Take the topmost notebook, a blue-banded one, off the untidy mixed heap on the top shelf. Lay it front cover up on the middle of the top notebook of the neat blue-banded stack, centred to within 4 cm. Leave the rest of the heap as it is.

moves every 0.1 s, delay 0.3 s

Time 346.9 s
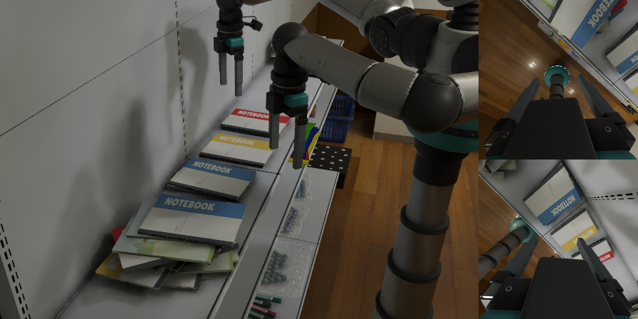C530 R493623561501600500454500589080e551559596 L522622467500600499455501589080e570572421

hold
R500499500 L500501500
Re501503500 L500505500e500505500
Re501506499 L500510500e500511500
Re501508499 L500514500e500515500
Re501509498 L500516500e500516500
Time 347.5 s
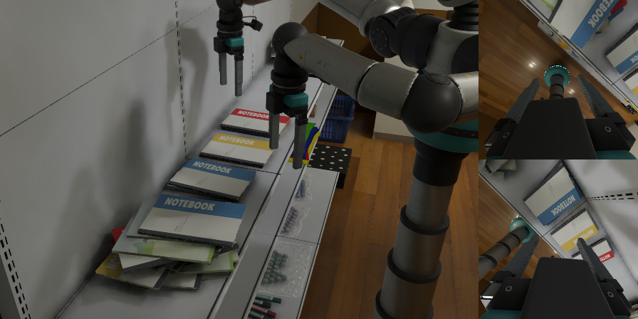C530 R493623561501600500454500589080e551559596 L522622467500600499455501589080e570573421

Re502510498 L500517500e500517500
R501500500e502509498 L500516500e500516500
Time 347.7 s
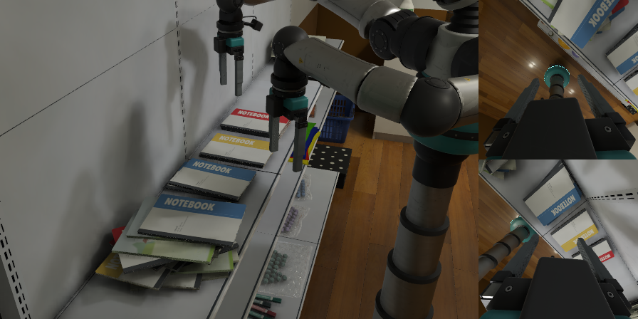C530 R493623561501600500455500589080e551561596 L522626467500600499455501589080e570576421

Re501507498 L500513500e500514500
Re500506498 L500511500e500511500
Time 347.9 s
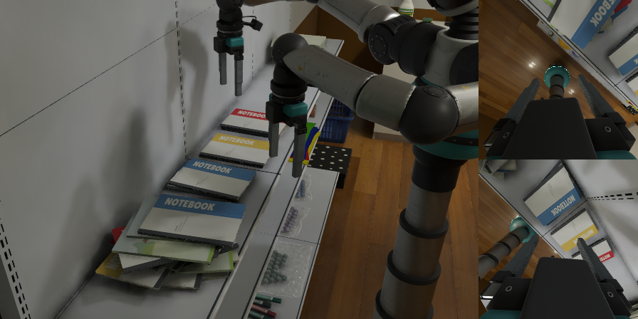C530 R493623561501600500455500589080e551563595 L522629467500600499455501589080e570580421

R500501500 L500507500
hold
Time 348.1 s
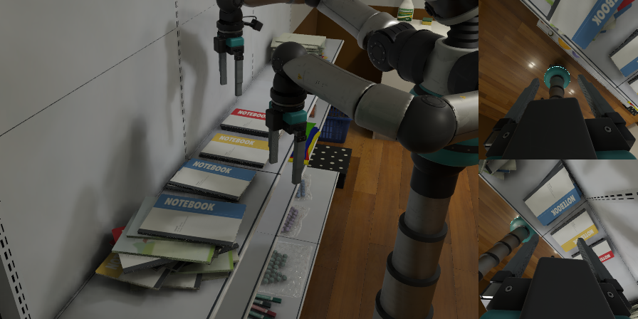C530 R494623561501600500455500589080e552565595 L522633467500600499455501589080e570583421

R500500500
hold
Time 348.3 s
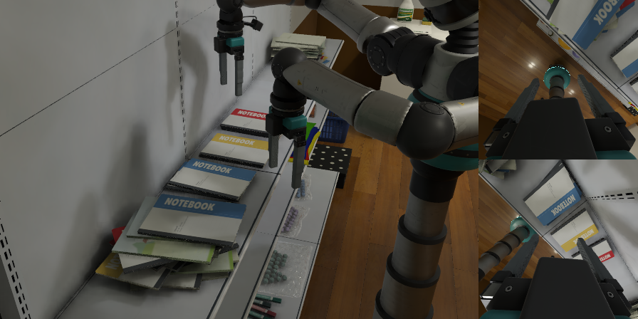C530 R494623561501600500455500589080e552566595 L522634467500600499455501589080e570584421

hold
L498503496503498503460
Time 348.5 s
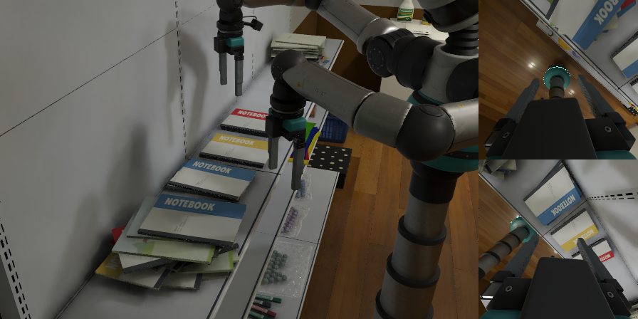C530 R494623561501600500455500589080e552566595 L522634467500600499455501589080e570584421

L496507493507496506460
L494510490510494509460
L493511489512492511460
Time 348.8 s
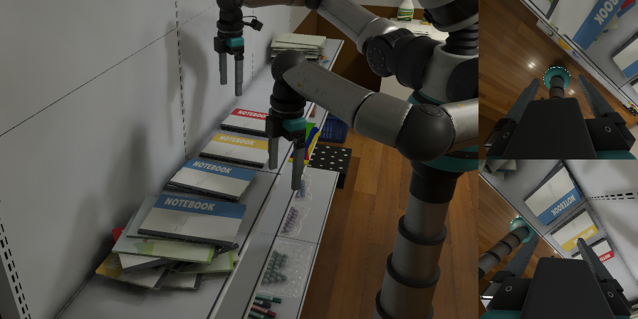C530 R493623561501600500455500589080e552566595 L522635467499600500455500589080e571585419

L493511489512491511466
L492511489511490511500
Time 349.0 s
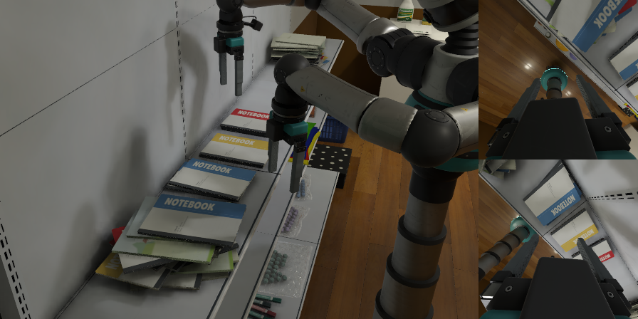C530 R494623561501600500455500589080e552566595 L521636465494600506452492587065e574588414

L492511489511490512500
L492510490511490513500
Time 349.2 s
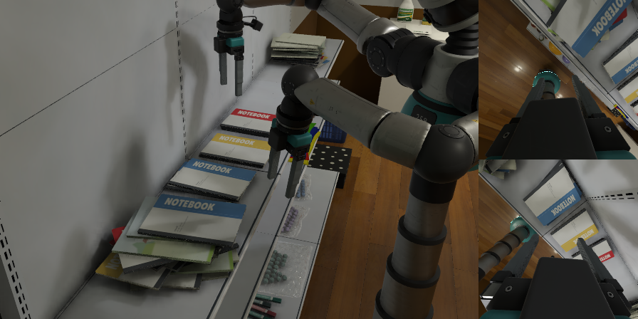C530 R494623561501600500455500589080e552566595 L519639462485598514447480583047e579592408

L493510490511491513500
L493510491511491513500
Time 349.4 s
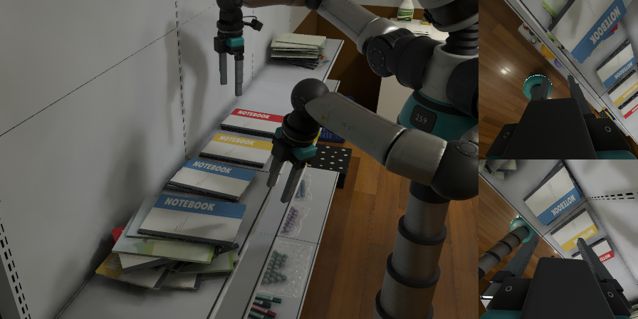C530 R494623561501600500455500589080e552566595 L517641460476595520443469576029e584596404

L492509492511491513500
L492508492511491513500
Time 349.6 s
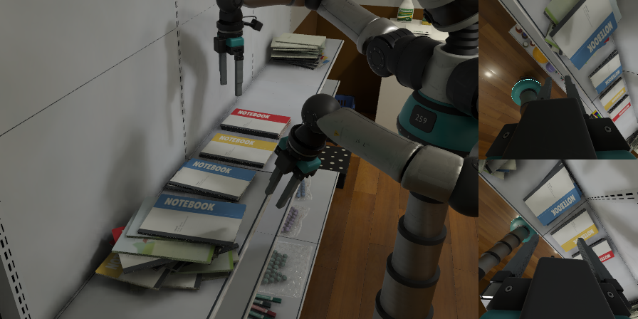C530 R494623561501600500455500589080e552566595 L516643458465590526442457569026e590601400

L493509492510492513500
L494509492510493514500
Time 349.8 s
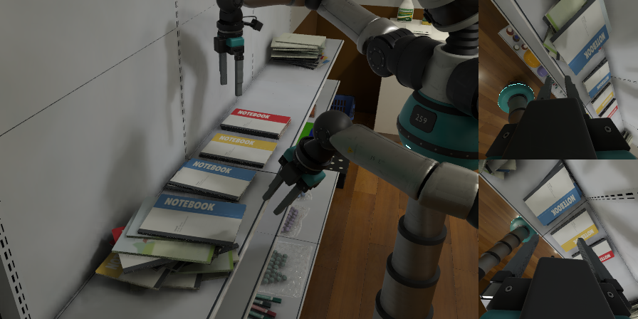C530 R494623561501600500455500589080e552566595 L514646455452582532443444559026e596605397

L493508493510494515500
L493508493511494515500e525518497
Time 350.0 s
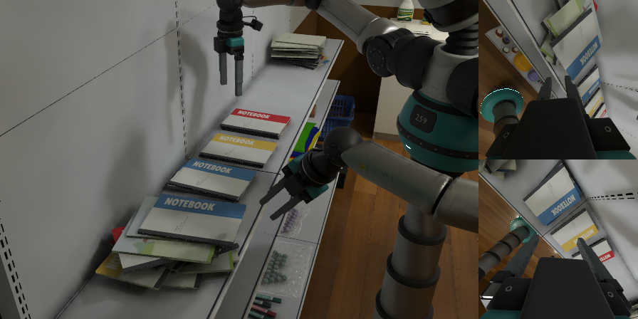C530 R494623561501600500455500589080e552566595 L512648454443574534445434551026e602609395

L494508494511496515500
L495508495511498516500
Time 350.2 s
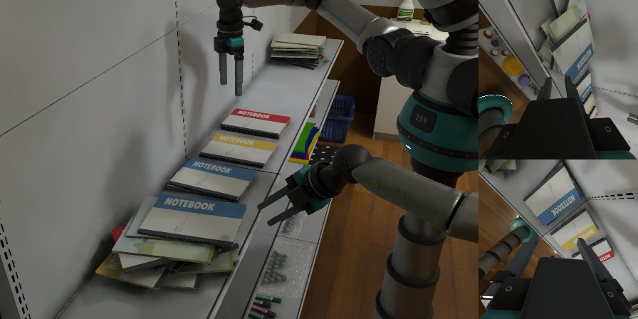C530 R494623561501600500455500589080e552566595 L511649453436567536449427545026e607614394

L494507497511499516500
L495506498512500515500
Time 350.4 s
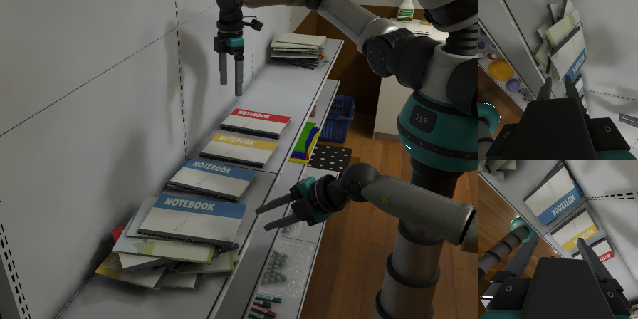C530 R494623561501600500455500589080e552566595 L509652451426554540458416535026e612618394

L495506500512502515500
L495506499512503515500
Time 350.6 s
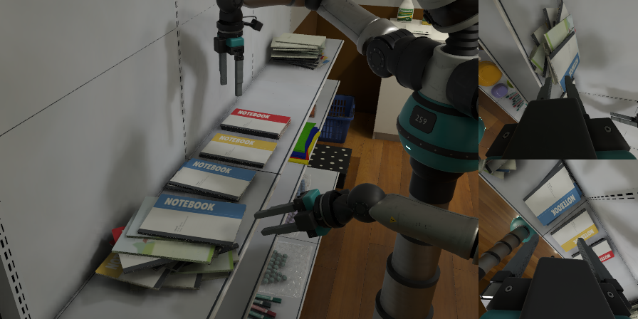C530 R494623561501600500455500589080e552566595 L509653450421544543466411529026e616622395

L495504498512504514500
L497503499512505513500
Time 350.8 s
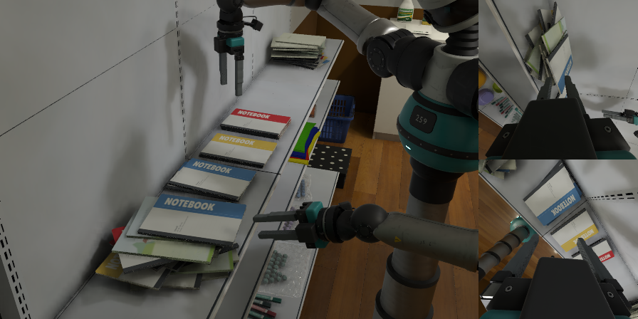C530 R494623561501600500455500589080e552566595 L508654450417532547475405521026e616622395

L500504502510505510500
L501503502507504507500
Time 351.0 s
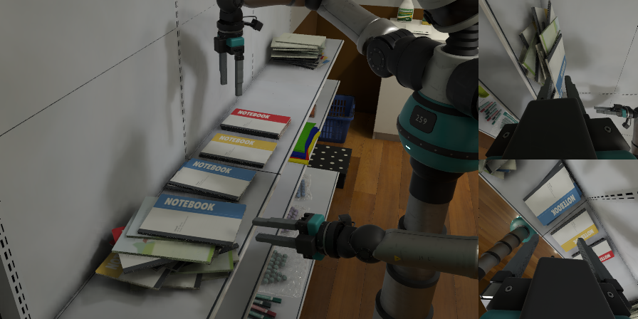C530 R494623561501600500455500589080e552566595 L506656450416518551486402513026e611616394

hold
hold
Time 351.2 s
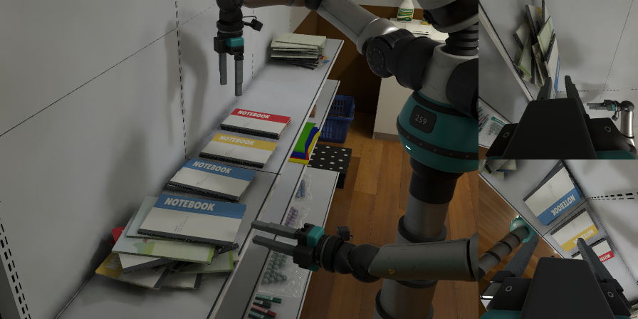C530 R493623561501600500455500589080e552566595 L506657450417506556496400505026e608617395

hold
hold
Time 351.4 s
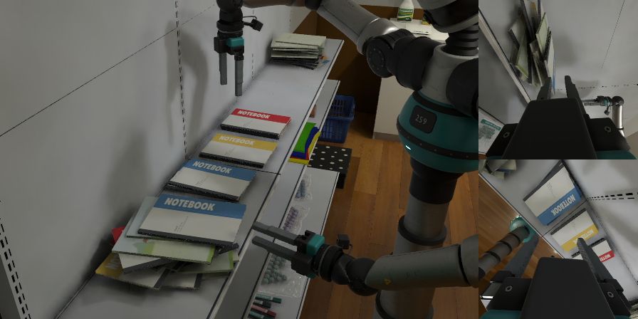C530 R494623561501600500455500589080e552566595 L506657451418501558500400501026e606618396

L496508504501500500500
L491515508
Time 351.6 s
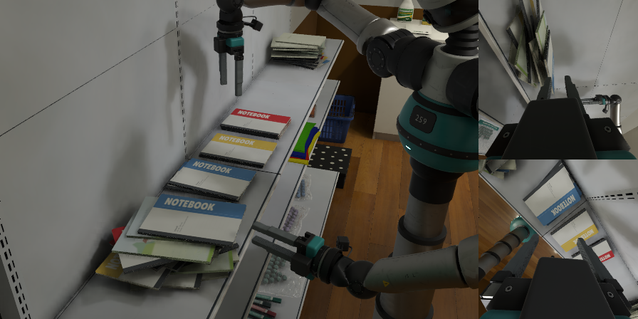C530 R494623561501600500455500589080e552566595 L506657451418500558500400501026e606618396

L484515512
L479511514500499500500
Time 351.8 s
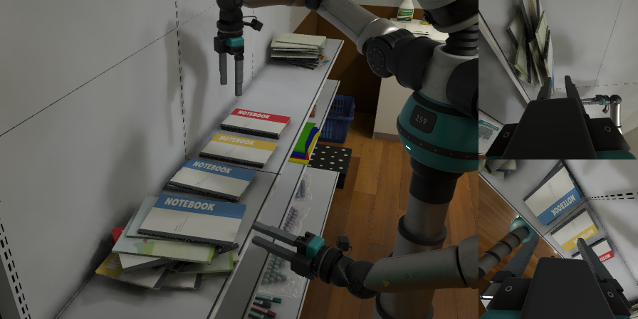C530 R494623561501600500455500589080e552566595 L506658451418500558500400500026e606619397

L479506515
L482503513
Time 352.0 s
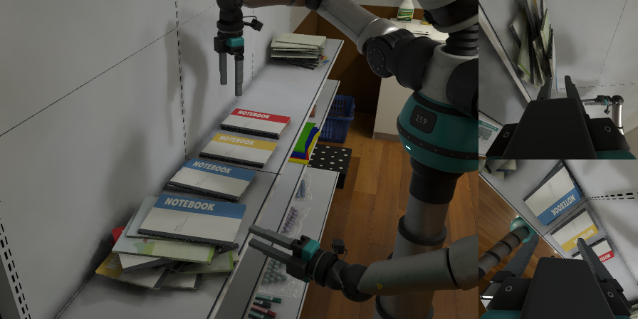C530 R494623561501600500455500589080e552566595 L502662454419500558500400500026e602622400

L487501509
L492500506
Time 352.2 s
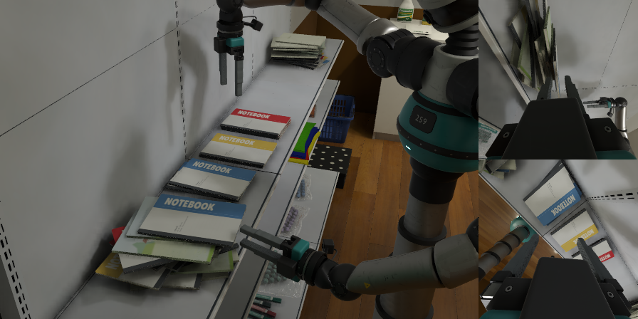C530 R494623561501600500455500589080e552566595 L498663457418500558500400500026e598624404

L496500502
hold
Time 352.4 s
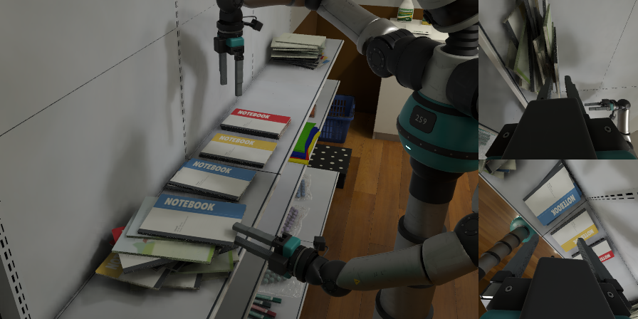C530 R493623561501600500455500589080e552566595 L495663459418500557500400500026e595625406

L500500500
L500500501500500500474
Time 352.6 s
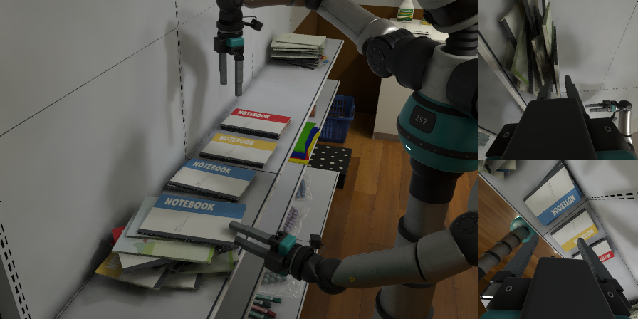C530 R494623561501600500455500589080e552566595 L494663460418500557500400500026e595625406

hold
L500500500
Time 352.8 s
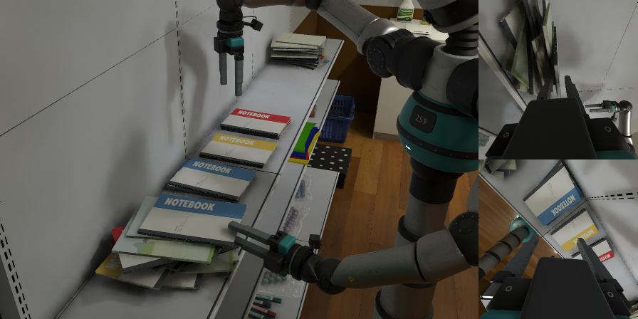C530 R494623561501600500455500589080e552566595 L494663460418500557500400500026e595625406

hold
hold
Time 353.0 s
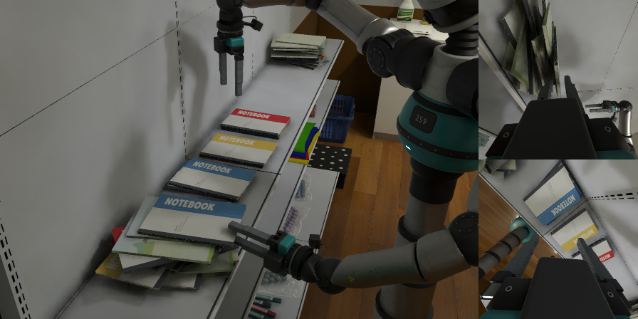C530 R494623561501600500455500589080e552566595 L494663460418500557500400500016e595625406

hold
L500499500
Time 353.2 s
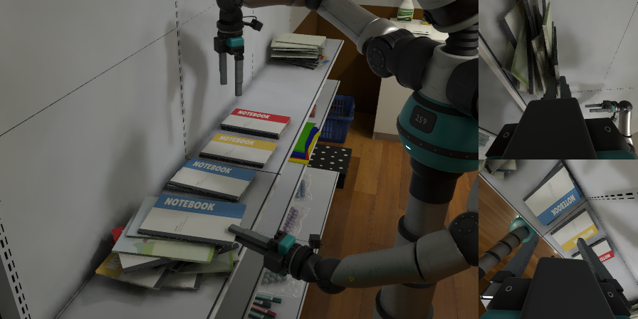C530 R494623561501600500455500589080e552566595 L494663460418500557500400500005e595625406

L500495500
L500491500
L500486500
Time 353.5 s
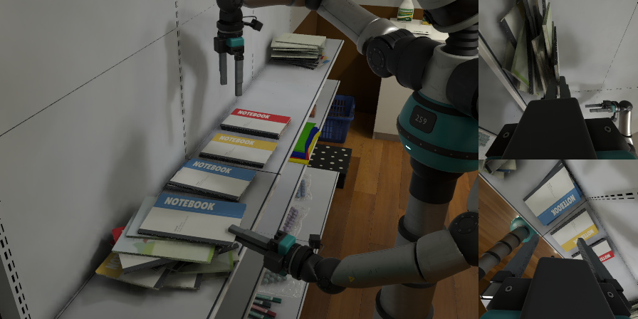C530 R494623561501600500455500589080e552566595 L494663460418500557500400500005e595625406

L500484500
L500489500501500501500
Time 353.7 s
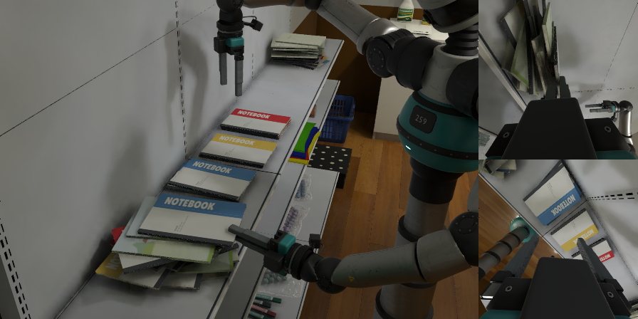C530 R493623561501600500455500589080e552566595 L494662460418500557500400500005e595624406

hold
hold
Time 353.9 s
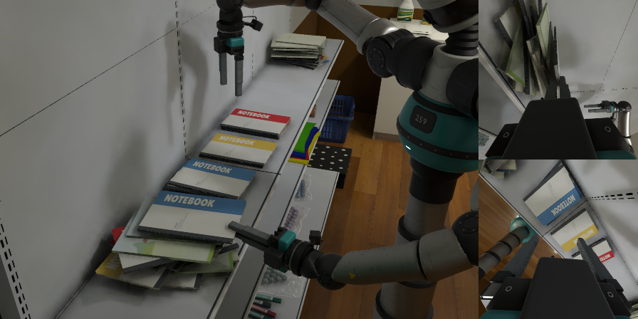C530 R494623561501600500455500589080e552566595 L494659460418500557499400500005e596623404

hold
L502499511500501501500
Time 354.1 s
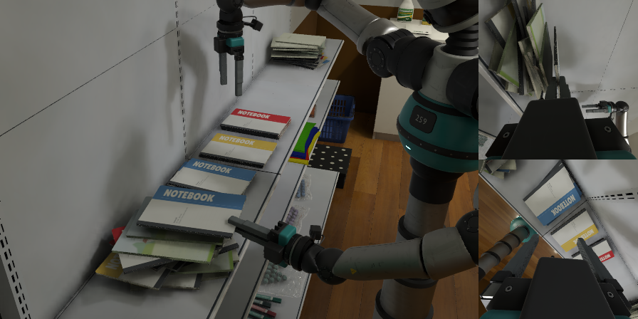C530 R494623561501600500455500589080e552566595 L494657460418500557500400499005e596623404

L503499524500502501500
L505500538500503500500
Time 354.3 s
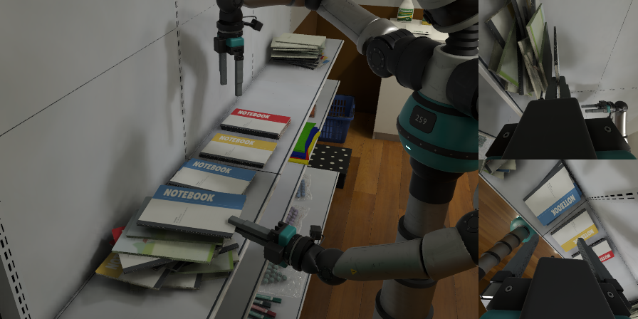C530 R493623561501600500455500589080e552566595 L494658460418500557500400499005e596623404

L506500545500503500500
L508499549500504501500
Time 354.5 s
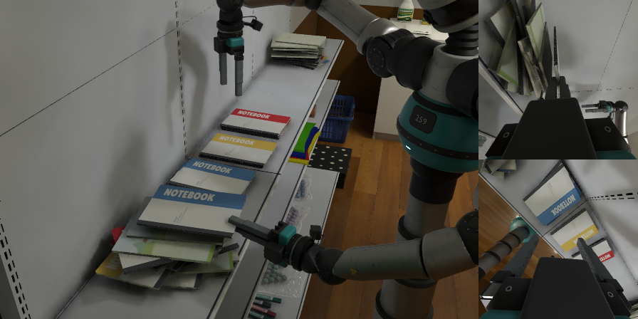C530 R494623561501600500455500589080e552566595 L494657465419499558500400500005e596624405

L508499549500504501500
L507499549500504500500
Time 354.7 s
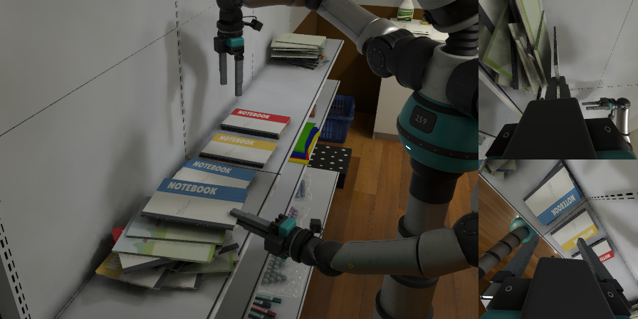C530 R493623561501600500455500589080e552566595 L495658472420500560500400500005e596628408

L507500549501503500500
L507499549501503501500
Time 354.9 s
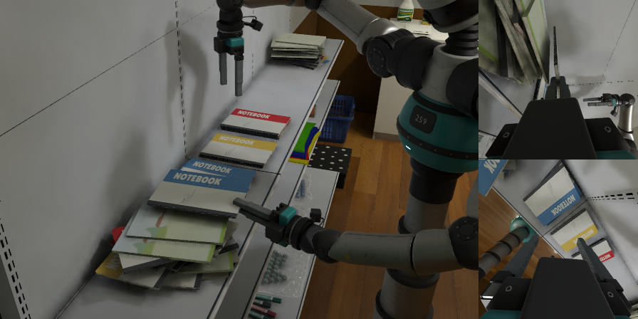C530 R494623561501600500455500589080e552566595 L497657482422500562501400500005e595632412

L508500549500504501500
L507504548500504500500
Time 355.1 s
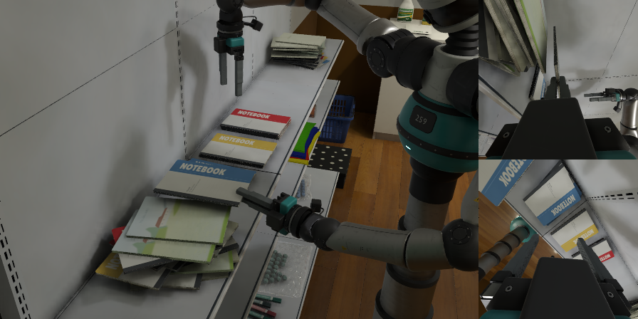C530 R493623561501600500455500589080e552566595 L499657493423500564500400500005e595638417

L507510546500504500500
L506520541500503500500
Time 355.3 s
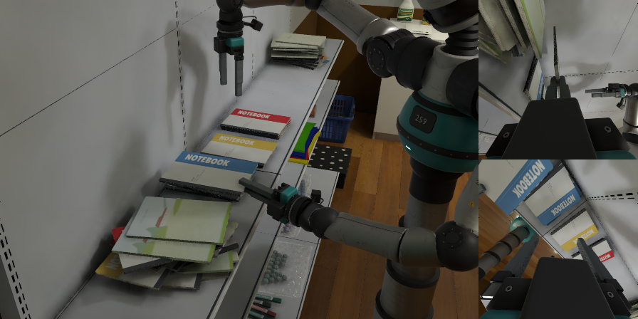C530 R494623561501600500455500589080e552566595 L500657504425499566501400499005e595643424

L505530534500503500500
L504535523
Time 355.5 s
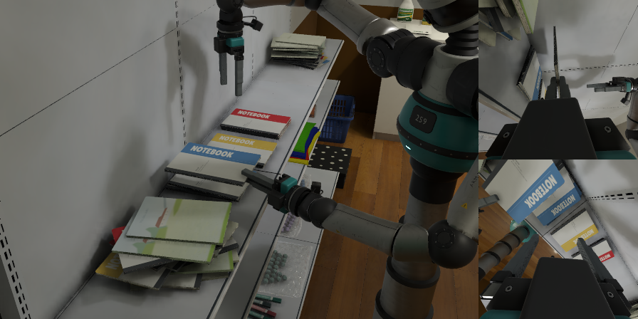C530 R494623561501600500455500589080e552566595 L502659514427500568500400500005e594646431

L502534511
L501528504
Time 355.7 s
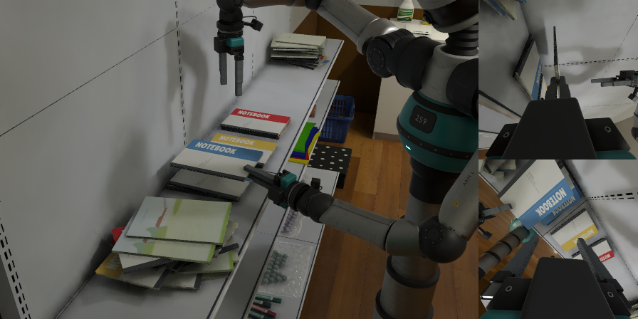C530 R494623561501600500455500589080e552566595 L504666524429500570500400500005e592647436

L501519501
L500510500
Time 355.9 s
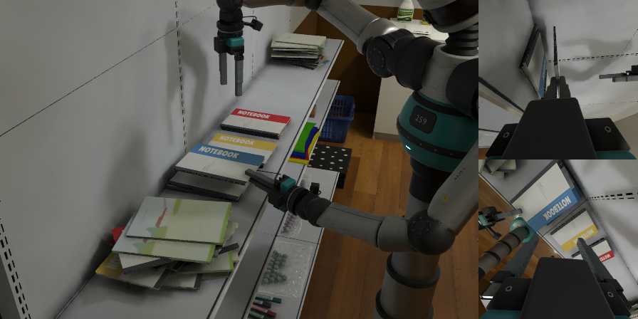C530 R493623561501600500455500589080e552566595 L504672527429499571501400500005e589646440

hold
hold
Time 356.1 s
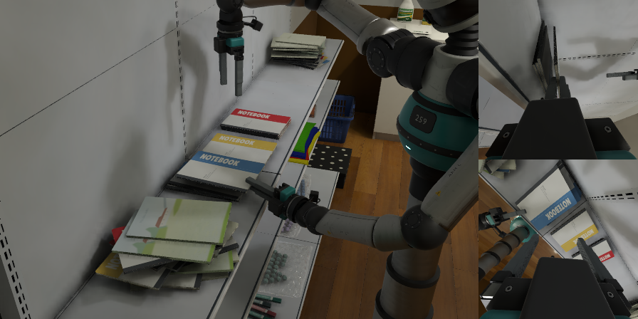C530 R494623561501600500455500589080e552566595 L504677527429499571501400500005e588646443

hold
L500501500
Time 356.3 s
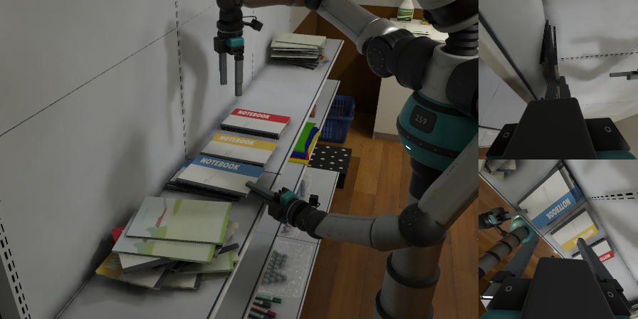C530 R493623561501600500455500589080e552566595 L504679527429500571500400500005e588646443

L500503501
L500504501
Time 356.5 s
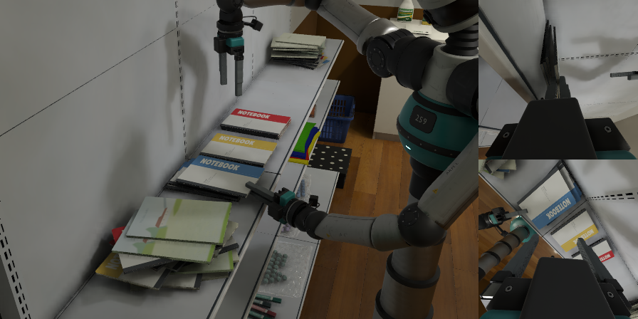C530 R494623561501600500455500589080e552566595 L504679527429500571500400500005e588646443

L500504501
L500504500
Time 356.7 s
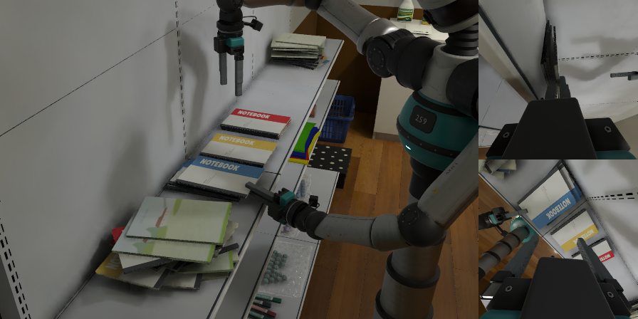C530 R493623561501600500455500589080e552566595 L504680527429500571500400500005e588646444

L500503500
L500504500
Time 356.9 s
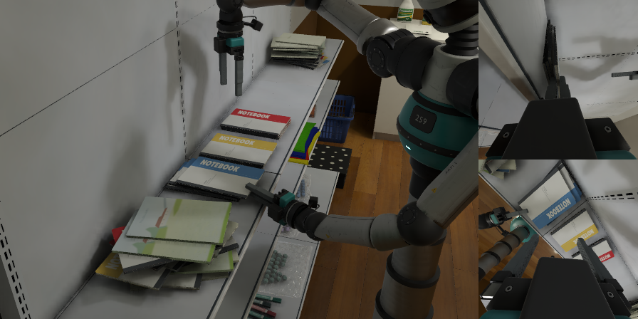C530 R494623561501600500455500589080e552566595 L504681527429500571500400500005e588646444

L500504500
L500500500500500500500
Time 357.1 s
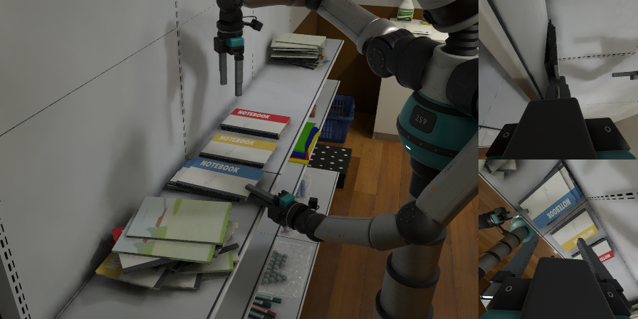C530 R494623561501600500455500589080e552566595 L504681527429500571500400500005e588646445

hold
hold
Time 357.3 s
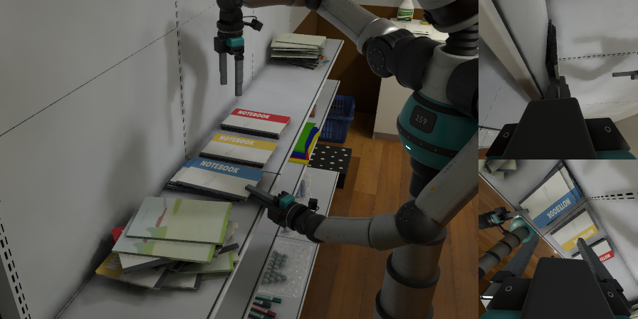C530 R494623561501600500455500589080e552566595 L504682527429499571501400500005e587646445

hold
hold
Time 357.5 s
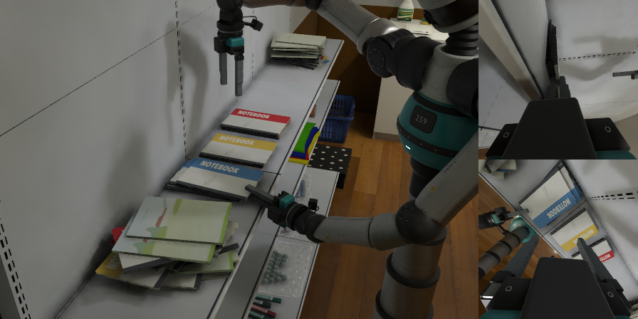C530 R494623561501600500455500589080e552566595 L504681527429500571501400500005e588646445

hold
L501500500500500500510
L501500500500500500508
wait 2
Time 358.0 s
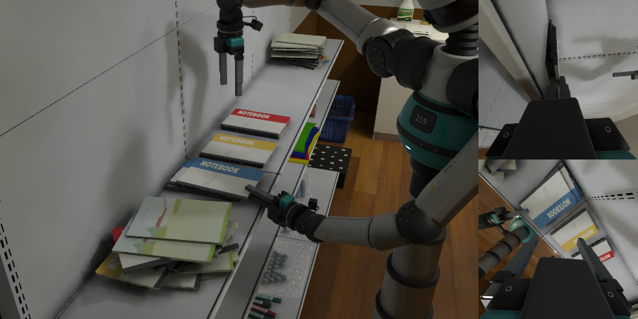C530 R494623561501600500455500589080e552566595 L504681527429500571501400500008e588646445

L500501499
L504500495
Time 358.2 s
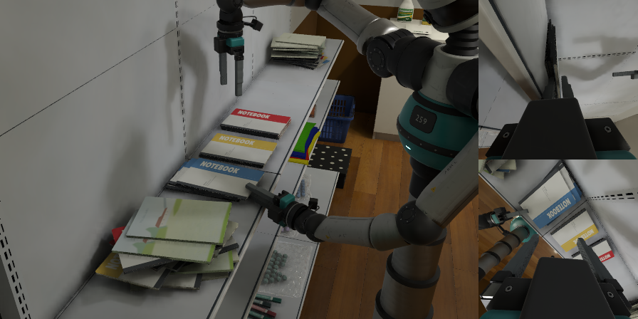C530 R494623561501600500455500589080e552566595 L504681528430500571501400500013e588646445

L510499489
L516496484
L519492481
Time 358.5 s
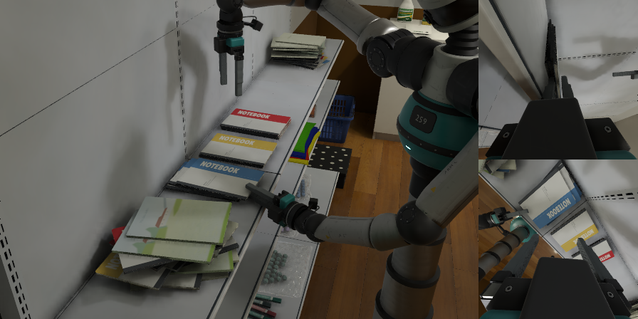C530 R493623561501600500455500589080e552566595 L505681527429500571501400500013e588647444

L519479482
L516465484
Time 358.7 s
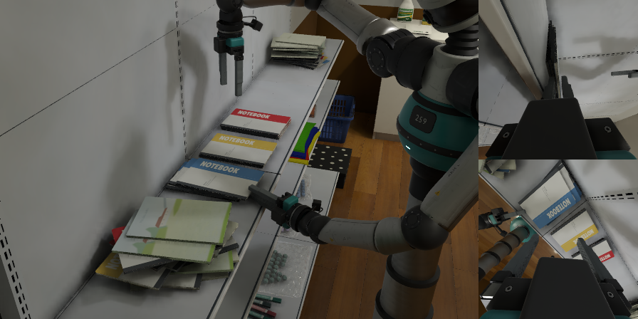C530 R494623561501600500455500589080e552566595 L508681523429500571501400500013e591647439

L511462489
L507468494
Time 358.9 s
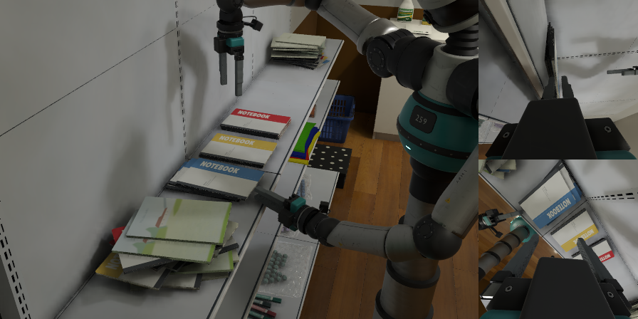C530 R493623561501600500455500589080e552566595 L512677519429500571500400500013e596648432

L503481497
L501493499
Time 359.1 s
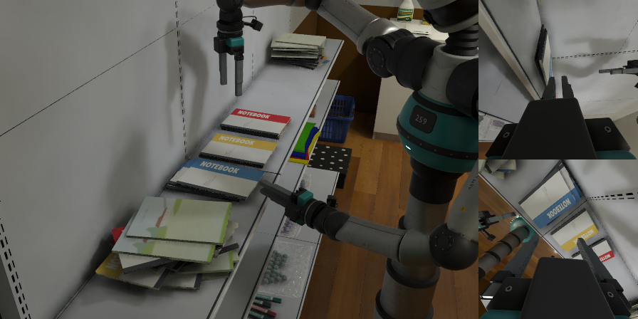C530 R494623561501600500455500589080e552566595 L515669517429500571500400500013e602649428

L500498500
hold
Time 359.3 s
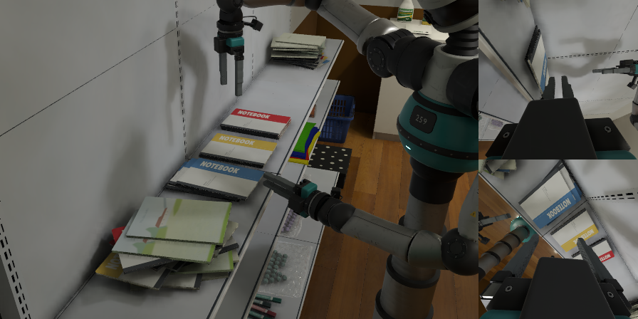C530 R494623561501600500455500589080e552566595 L516664516429500571500400501013e605650427

hold
hold
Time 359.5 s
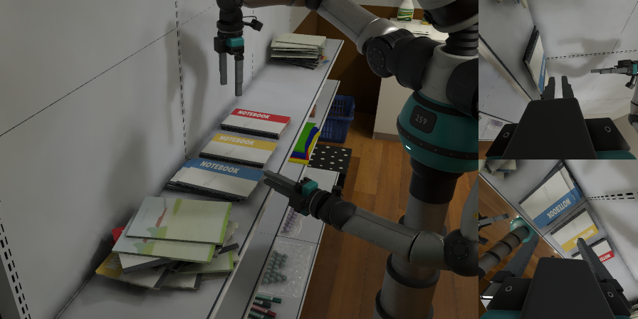C530 R494623561501600500455500589080e552566595 L516664516429500571501400500013e605650427

hold
hold
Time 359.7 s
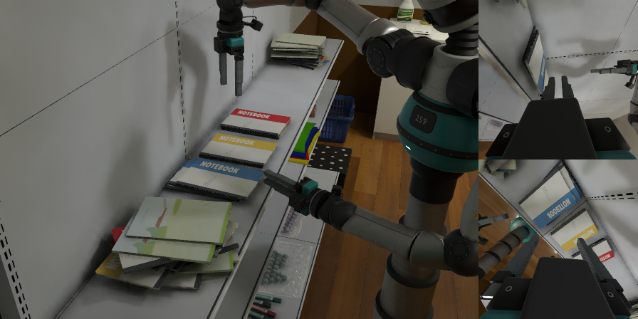C530 R494623561501600500455500589080e552566595 L516663516429500571501400500013e605650427

hold
hold
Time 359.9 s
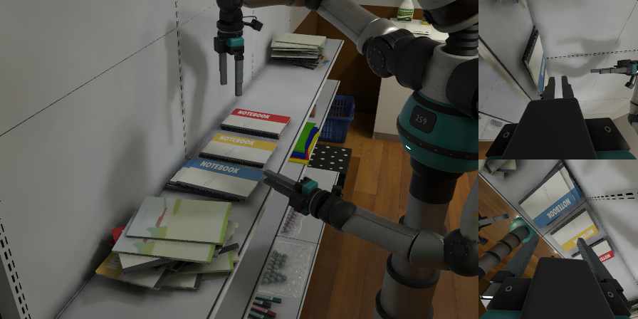C530 R494623561501600500455500589080e552566595 L516663516429500571501400500013e605650427

hold
hold
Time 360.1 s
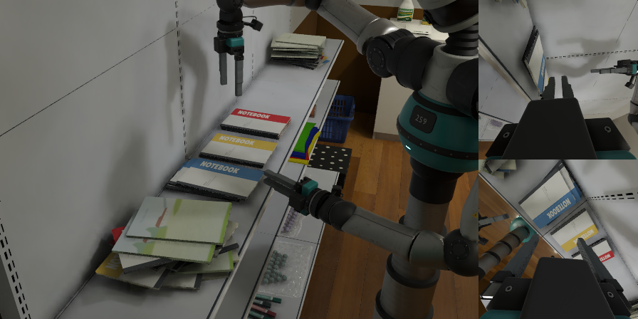C530 R494623561501600500455500589080e552566595 L516663516429500571501400500013e605650427

hold
hold
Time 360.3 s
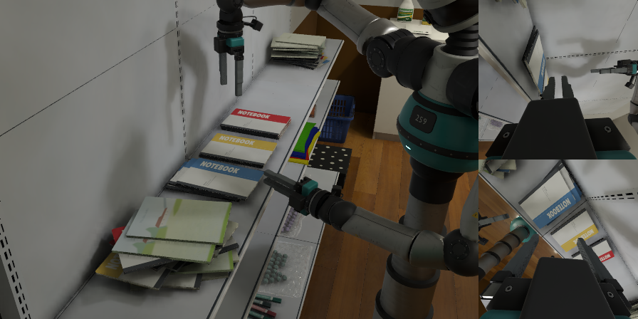C530 R494623561501600500455500589080e552566595 L516663516429500571501400500013e605650427

done
